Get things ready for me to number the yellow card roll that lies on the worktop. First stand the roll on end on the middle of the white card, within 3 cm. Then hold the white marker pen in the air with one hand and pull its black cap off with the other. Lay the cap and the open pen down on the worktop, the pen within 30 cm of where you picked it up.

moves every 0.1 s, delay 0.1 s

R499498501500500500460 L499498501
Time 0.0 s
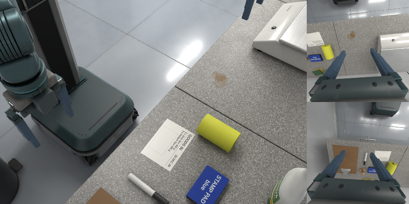C554 R445627329500600500561500580080e433564351 L568627428500600500560500580080e547564443

R505498500498500497500 L495498492497500496500
R515497499494500493500 L488497477492500490500
R523496499491500489500 L481494464488500485500
R528493498489500486500 L478489456486500482500
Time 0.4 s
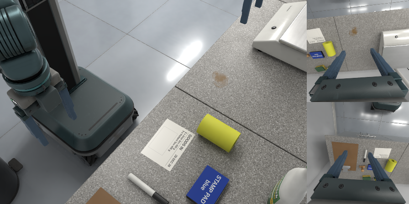C554 R451627328509599493561500580051e433564355 L564626419512599491560500580080e536564441

R531490497488500485500 L477485453485500481500
R533487497487501484500 L477480452485500481500
R533484497487501484500 L477476453485500481500
R533481498487500484500 L477472454485500481500
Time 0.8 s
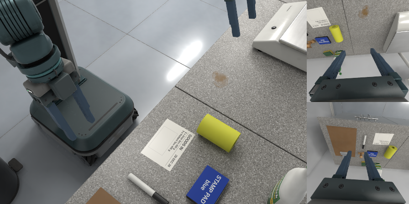C554 R464622326530592476561501579040e432564363 L555619399538588472560500580080e513564435

R533478498488500484500 L477469455485500481500
R532475498488500484500 L477466457486500482500
R531473498488500484500 L478465459486501483500
R529472499488500485500 L479464461487501483500
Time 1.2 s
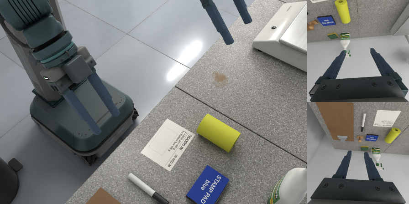C554 R478613325549578461562500579040e433564371 L545607380559568456560500580080e494564429

R526473499490500487500 L481466465488500485500
R522476499491500489500 L484469471490500487500
R515482499494500492500 L489478481493500491500
R507490501497500496500 L495489492
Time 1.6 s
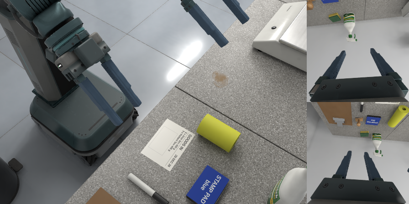C554 R487605324559565453562500579040e435564374 L539596368569551448560500580080e484564423

hold
L500498502
hold
hold
hold
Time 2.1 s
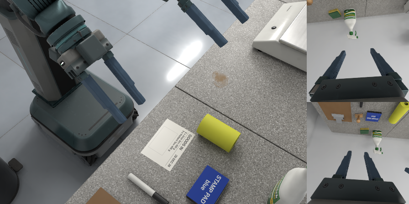C554 R488604324561563452562500579040e435564375 L539595367570549447560500580080e482564422

R499498503 L500498503
L500498504
R499497502
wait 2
R500498501500500500500
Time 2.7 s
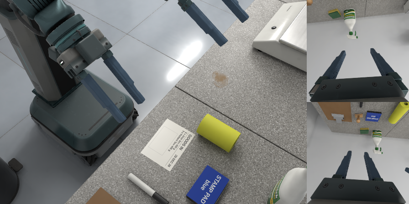C554 R487604324561563452562500579040e435564376 L539595367570549447560500580080e482564423

R500500502 L499499501
R499503502e500505500 L499503501e500505500
R499507502e500510500 L499507502e500510500
R499512501e500514499 L500512502e500514500
R500516501e500518499 L500516501e500518500
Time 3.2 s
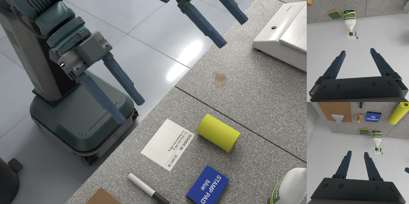C554 R487606324561563452562500579040e435567376 L539597367570549447560500580080e482567423

R500520501e501521499 L500519501e501521499
R500523501e501522499 L499522501e501522500
R499526502e502523498 L499526502e501523499
R499528502e502523498 L499528502e502523498
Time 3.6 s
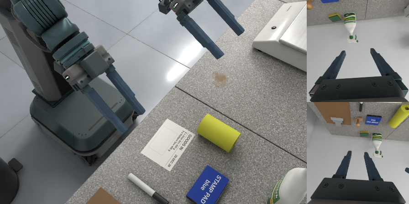C554 R487616324561564452562500579040e435577375 L539606367570549447560500580080e482577423

R500526502e502523498 L500526501e502523499
R500524501e501523499 L500524501e501523499
R499524501e500523499 L500524501e501523500
R499524501e500523499 L499523502e500523500
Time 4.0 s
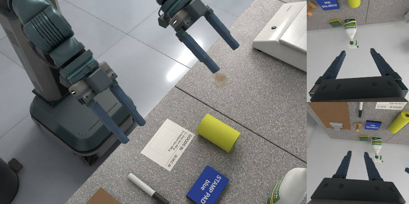C554 R488626324560565453562500579040e435587375 L539617367569550448560500580080e483587422

R500524501e500523499 L499523502e500523500
R500524501e501523499 L499523501e500523500
R500524502e500523500 L500524501e501523499
R499524502e500523500 L500524501e501523499
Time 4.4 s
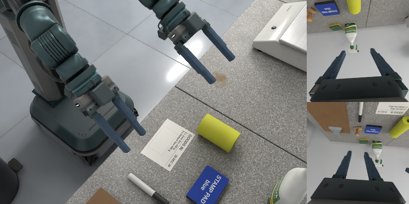C554 R487636324560565453562500579040e435597375 L539627367569550448560500580080e483597422

R499524501e500523499 L500524501e501523500
R499524501e500523499 L499524501e500523500
R500524501e501523499 L499524501e500523500
R500524501e501523499 L499524502e500523500
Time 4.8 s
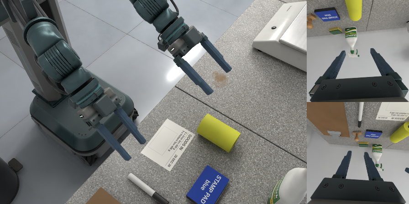C554 R487646324560564453562500579040e435607375 L539637367569550448560500580080e483607422

R500524501e501523499 L500524502e501523500
R499524501e500523499 L500523501e501523500
R499524502e500523500 L500523501e500523500
R500525502e501523499 L499524501e500523499
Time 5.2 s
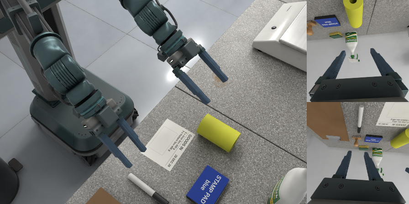C554 R487656324560564453562500579040e435617375 L539647367569550448560500580080e483617422

R500524501e501523499 L499523501e500523500
R500524501e500523499 L499523501e500523500
R499524501e500523499 L500525501e501523500
R499524501e500523499 L500524501e501523500
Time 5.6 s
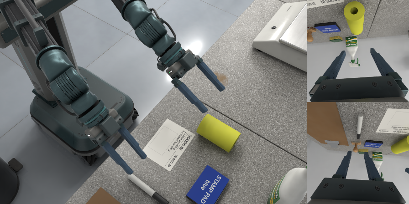C554 R487666324560564453562500579040e435627375 L539657367569550448560500580080e483627422

R500524501e501523499 L500524501e501523500
R500524501e501523499 L499523502e500523500
R500524501e500523500 L499523502e500523500
R499521501e499523500 L499521501e500523500
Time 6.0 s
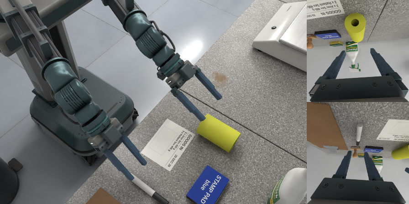C554 R487676324560564453562500579040e435637375 L539667367569550448560500580080e483637423

R499518501e498523502 L500518501e499523501
R499513502e498518501 L500513501e499518501
R500508501e500511500 L500508501e500511500
R500503501e500505499 L499503501e500505500
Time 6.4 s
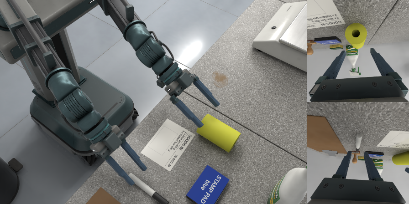C554 R487683324561563452562500579040e435643376 L539674367570548447560500580080e482643423

hold
hold
hold
L505507497503500504500
L511516493506500508500
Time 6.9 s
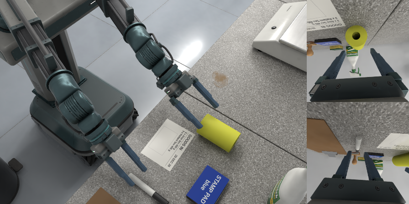C554 R487684324561563452562500579040e435644375 L539675367570549447560500580080e482644423

L516523488508500511500
R500498501 L517525488509500512500
L516523488509500511500
L514519490508500510500
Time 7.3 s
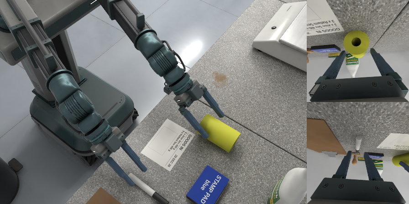C554 R487684324561563452562500579040e435644375 L545685362561565454560500580080e495644411

L511515492506500509500
L509511494505500507500
L505505497
hold
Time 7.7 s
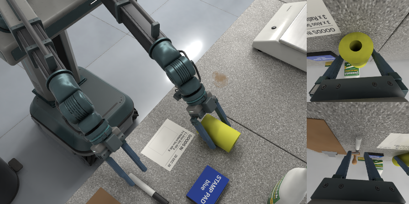C554 R487684324561563452562500579040e435644376 L550692359553575460560500580080e503644405

hold
L499498501500500500484
hold
hold
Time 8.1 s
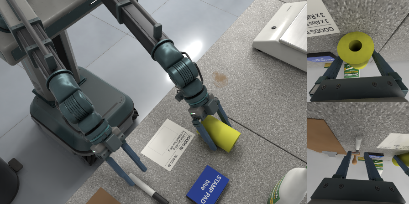C554 R487684324561563452562500579040e435644376 L550692359553575460560500580080e503644405

hold
hold
hold
L500497501499500499500
L499489502496500496496
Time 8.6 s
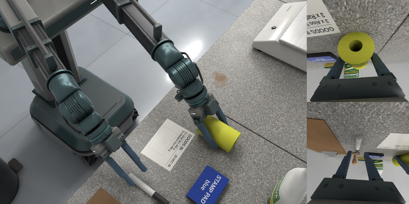C554 R487684324561563452562500579040e435644376 L550692359553575460560500580067e503644405

L498481502493500491500
L497475503491500489500
L497474502491500489500
L498482502494500493500
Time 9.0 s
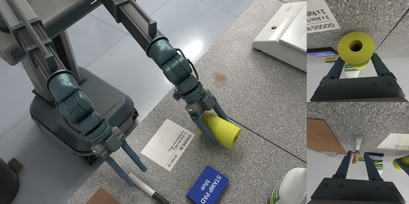C554 R487684324561563452562500579040e435644376 L550685359561564454560500580067e497644410

L499491502498500497500
hold
L500498501
hold
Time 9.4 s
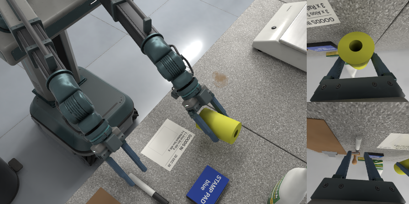C554 R487684324561563452562500579040e435644376 L549682359564560452560500580067e496644411

hold
L500498501
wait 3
L495495500492499505500
L489493498484498511500
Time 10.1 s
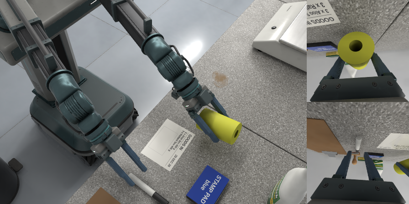C554 R487684324561563452562500579040e435644376 L549682359563560451560501580067e496644412

L485492497479498516500
L483492496477497519500
L482492496478497522500
L482493497480498524500
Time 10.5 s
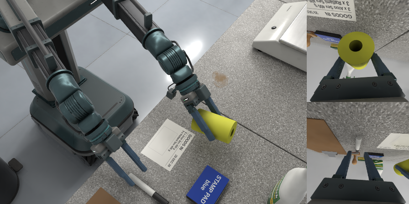C554 R487684324561563452562500579040e435644376 L543680357552556436552539576067e497644419

L482494498482498526500
L481494498484498528500
L481495497486499529500
L482495497488499529500
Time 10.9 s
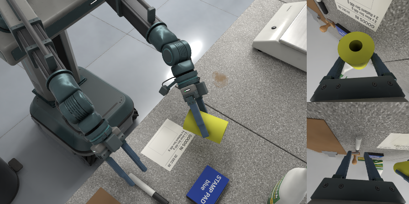C554 R487684324561563452562500579040e435644375 L537679356535555424532569565067e499644424

L481496498490499530500
L480496499493499531500
L481497499495499531500
L481497498497499532500
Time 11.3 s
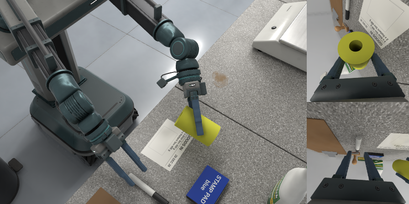C554 R487684324561563452562500579040e435644376 L528678354511553416492585553067e506644427

L481497499500499532500
L481497500502499532500
L481497500504499531500
L481497500506499531500
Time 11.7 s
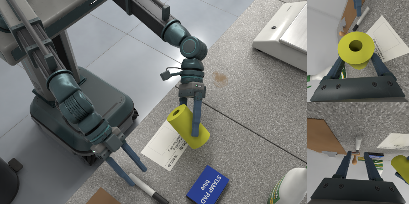C554 R487684324561563452562500579040e435644376 L520678353487553416453571552067e512644425

L482498500509499530500
L482499501511499529500
L482500501513499527500
L483502501515499525500
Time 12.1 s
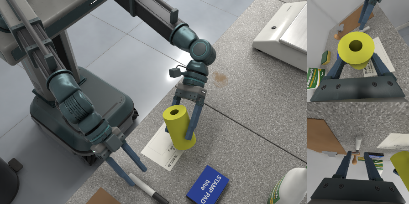C554 R487684324561563452562500579040e435644376 L513678353466553423428538558067e518644420

L485506501517499520500
L488511502517498514500
L492513502515498506500
L495513502511499500500
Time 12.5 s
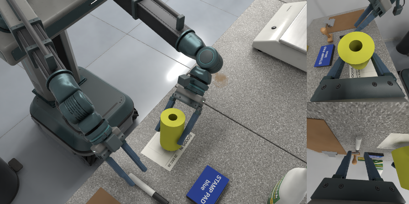C554 R487684324561563452562500579040e435644376 L507682353453560435421504561067e520644413

L498507501506500498500
hold
hold
hold
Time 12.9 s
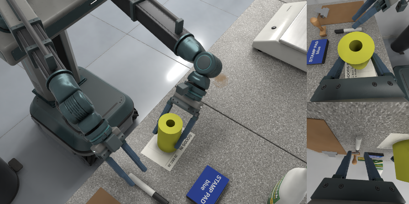C554 R487684324561563452562500579040e435644376 L506685353454565440421500561067e519644411

L500498501500500500513
hold
hold
hold
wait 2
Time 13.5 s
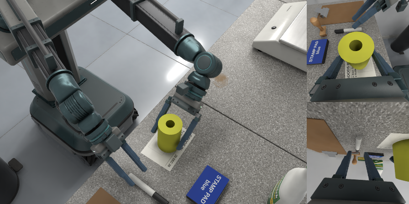C554 R487684324561563452562500579040e435644375 L506685353454565440421500561080e519644411

L504495506498500501500
L511489515495500503500
L517482525492500506500
L521476530490500508500
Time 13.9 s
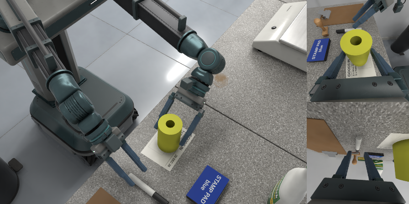C554 R487684324561563452562500579040e435644375 L510682358451559436421500561080e524644417

L522473531489500508500
L521473528489500508500
L515479521492500506500
L507488510496500503500
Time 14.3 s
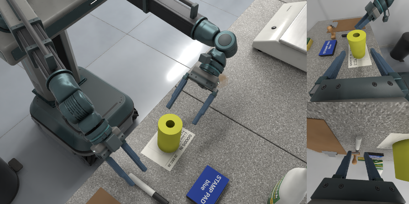C554 R487684324561563452562500579040e435644375 L519673369446544429420500561080e534644431

hold
hold
hold
R505506496503500504500 L500498501
R511514491506500507500
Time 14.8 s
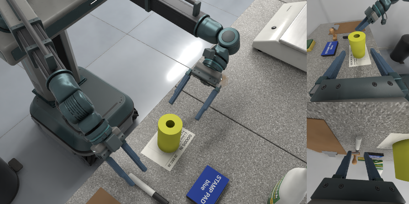C554 R488685324561564452562500579040e436644374 L519672370445543428421500561080e534644432

R513517489507500509500
R510516491507500509500
R506513494506500508500
R504509497505500506500
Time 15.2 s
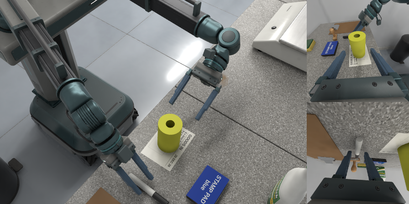C554 R493692320552575459562500579040e446644365 L519672370445543428421500561080e534644432

R502504500503500504500
hold
R499498501
R499498501500500500473
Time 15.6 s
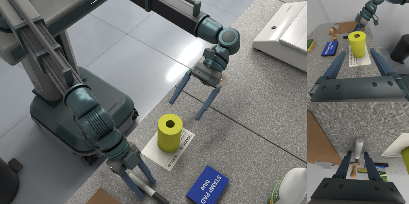C554 R493694319548579462562500579040e448644364 L519672370445543428421500561080e534644432

hold
hold
hold
hold
hold
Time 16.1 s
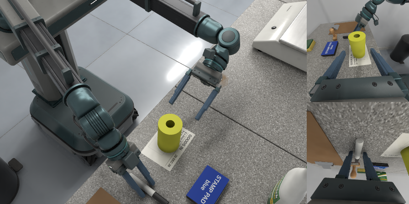C554 R493694319548579462562500579017e448644364 L519672370445543428421500561080e534644432

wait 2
R499498501500500500497
R499497501499499499497 L498497502499500500460
R497490501494494497497 L492495505496499498500
R495483502489488495497 L484492509493497496500
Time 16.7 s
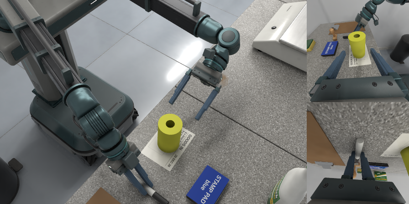C554 R493694319549578462561501580016e446644364 L519672370446543428420501561080e533644433

R491481504486480496497 L476490511490496493500
R488482504485475498497 L474490509489495490500
R487484505484472499497 L472491505488494487500
R486486505483471500497 L471492501488493484500
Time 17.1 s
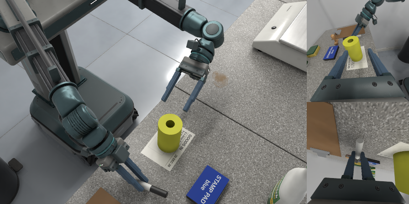C554 R490688320562569463539513591016e437644365 L511669373453539420418516556056e521644440

R485488506482470501497 L472495496490492481500
R485489506482470501497 L474497490492492480500
R485489506482470500497 L477500484495492479500
R485490506482470499497 L479504480497492478500
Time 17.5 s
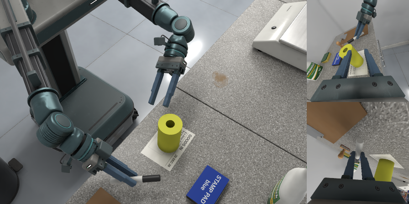C554 R483683323576561478495539592016e423644358 L498667370474536410422547541040e495644445

R485491507482471499497 L481508476501492478500
R485491507482471498497 L484511473504493479500
R485491507482472497497 L488513471506494481500
R485492506483473497497 L490513471507495484500
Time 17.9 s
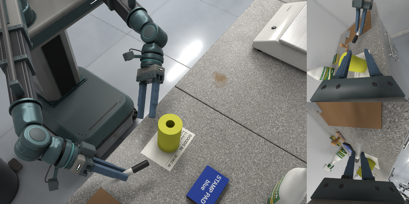C554 R478680325582557495465558573016e417644352 L492671361494542409434567535040e482644439

R487493506485477497500 L491512473507496488500
R489494505488481497497 L492510477506497492500
R493496504493489498500 L493507482505499495500
L493504486
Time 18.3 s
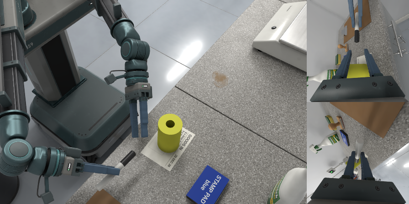C554 R472678327584553512447574542016e411644343 L488677348508551414446574539040e471644424

L495501493501500499500
R501498501500500500500
R500498501500500500497
R500498502500500500497
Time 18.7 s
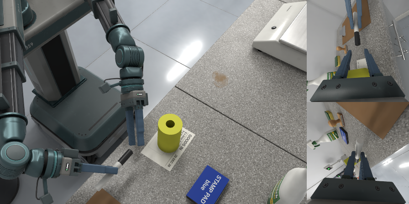C554 R472678327584553513447574541016e411644343 L486678345509553415447574541040e470644421

R500498502500500500497 L500498501500500500500
R500498501500500500497
R500498501500500500497
R501498501500500500497
R501498501500500500497
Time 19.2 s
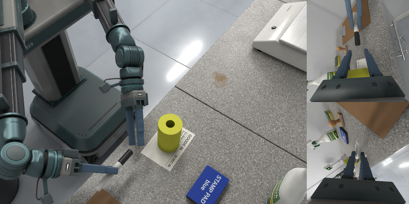C554 R472678327584553513447574541016e411644343 L486678345509553415447574541040e470644421

R500498501500500500497
R499498501500500500497
R500497501500500500497
R500498501499500500497 L497499498
R500498502499500500497 L493500492501499501500
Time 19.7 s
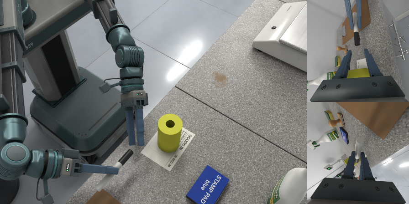C554 R472678327584553513447574541016e411644343 L486678345509553416447574541040e469644421

R500498502500500500497 L490501487501498502500
L488501484501498502500
R500498501500500500497 L488500484
R500498501500500500497 L489499487
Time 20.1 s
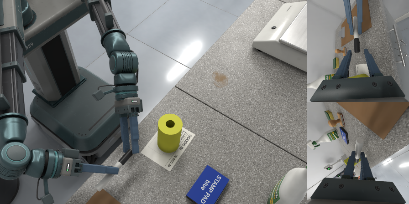C554 R472678327584553513447574541016e411644343 L481679338510554417444572541040e466644414

R499498501500500500497 L493499492500500500500
R499498502500500500497 L497499497
R500498502500500500497 L499498500
R500498501500500500497
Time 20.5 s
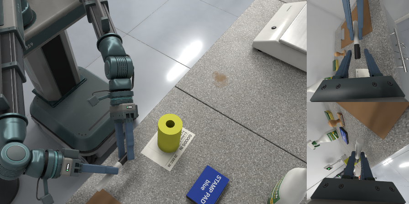C554 R472678327584553513447574541016e411644343 L479679335510555417444572541040e464644411

R500498501499500500492 L500498502500500500460
R500498501499500500492
R500497502500500500492
L500498501
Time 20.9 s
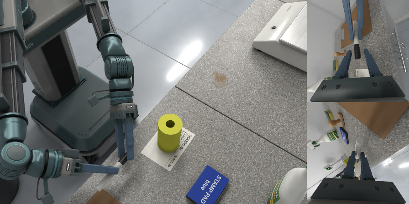C554 R472678327584553513447574541015e411644343 L479679335510555417444572541038e464644412

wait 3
R500497501
hold
hold
L504498508
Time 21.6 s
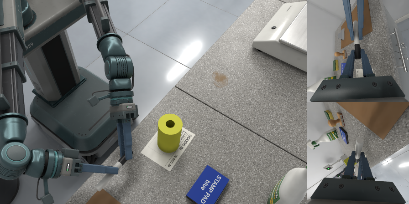C554 R472678327584553513447574541015e411644343 L479679335510555417444572541018e464644411

L509498515
L515498522
L518498526
L515498523
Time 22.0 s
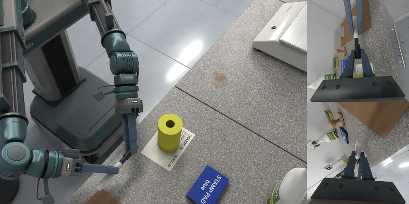C554 R472678327584553513447574541015e411644343 L484679342510555417444572541018e468644418

L514498519
L508498511
L503498505
hold
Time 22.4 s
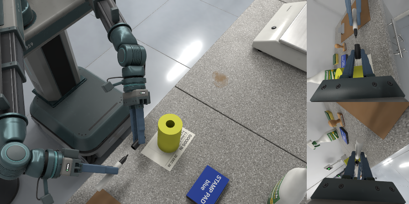C554 R472678327584553513447574541015e411644343 L488679347510555417444572541018e471644422

hold
R512495500509502500506 L497501496500495508506
R524493497518504501500 L494504490501489516500
R534495495525505503500 L492507485502485522500
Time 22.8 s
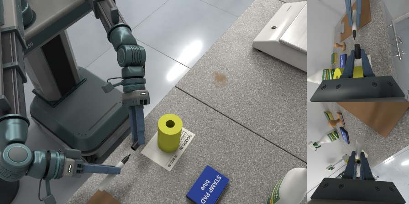C554 R477677326584551517448568551015e415644339 L487680345510556418434565537018e470644420

R537497494528505506500 L491508484502482525500
R540502495529506511500 L490509483503480526500
R540508494528507516500 L490510482504479526500
R537518494523508521500 L490511482505479526500
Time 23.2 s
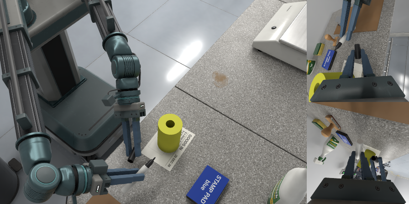C554 R493679323578554531446534577015e433644327 L483684337510563423408535517019e467644409

R533525494517509524500 L490513484506479525500
R525527495509508524500 L492514487508480521500
R516526497503506521500 L493515490509484517500
R507520499498503516500 L495514494510489511500
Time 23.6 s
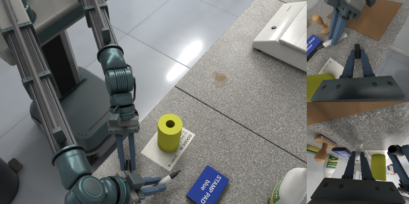C554 R504690321561572534449503586014e453644322 L480691331509574433400505492019e465644397

R502514501496501511500 L498512498509494506500
R499507501497501506500 L499506500506498502500
hold
hold
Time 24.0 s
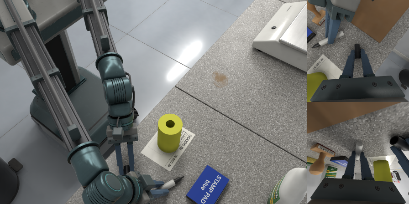C554 R505694321554579530450500587015e458644324 L479694330508580440401500487019e466644392

hold
hold
hold
L500499501500500500500
hold
hold
hold
R500498501500500500518 L500499501500500500516
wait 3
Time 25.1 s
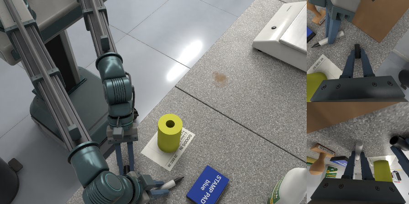C554 R505694321554579530450500587015e458644323 L479694330508579440401500486019e466644392

hold
hold
R500495502501499498500 L503495502498500499500
R498487504504499493500 L502487505492501498500
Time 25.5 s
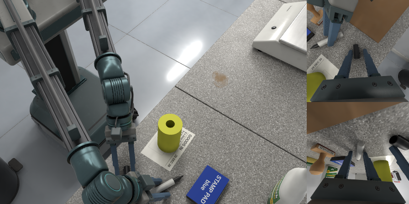C554 R505694321554578531450500587033e457644323 L479694330509579439401500486035e465644393

R492476508507500488500 L495477510485501498500
R483467515509500484500 L488468520481500498500
R476464520510500483500 L484465527480500498500
R475468522508500485500 L484468529483500498500
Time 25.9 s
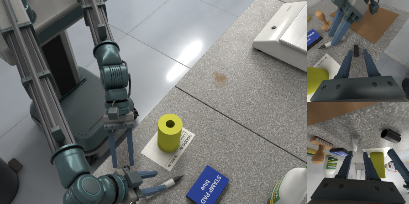C554 R500685324567564539450500587033e448644323 L476685335510565425401500487035e462644404

R479475517506500489500 L488476524488500498500
R489486510 L493487513494500499500
L498494504
R501498501500500500500
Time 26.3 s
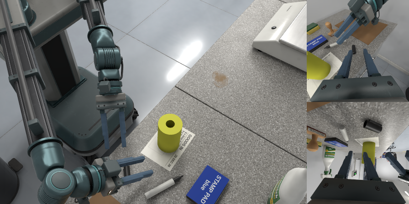C554 R493677330574552543450500587033e436644326 L472678343511553416401500487035e457644420

L500498501500500500500
hold
hold
L499498502
hold
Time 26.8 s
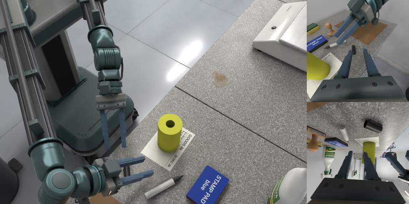C554 R493677330574551543450500587033e436644326 L472678343511553416401500487035e456644420

hold
hold
hold
hold
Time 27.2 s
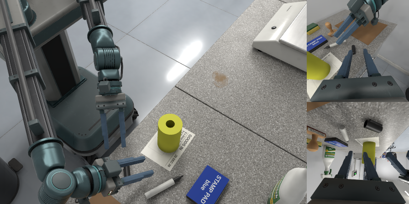C554 R493677330574552543450500587033e436644326 L471678343511553416401500487035e456644420

hold
hold
hold
hold
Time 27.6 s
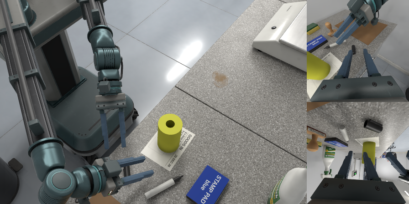C554 R493677330574552543450500587033e436644326 L471678343511553416401500487035e456644420

done
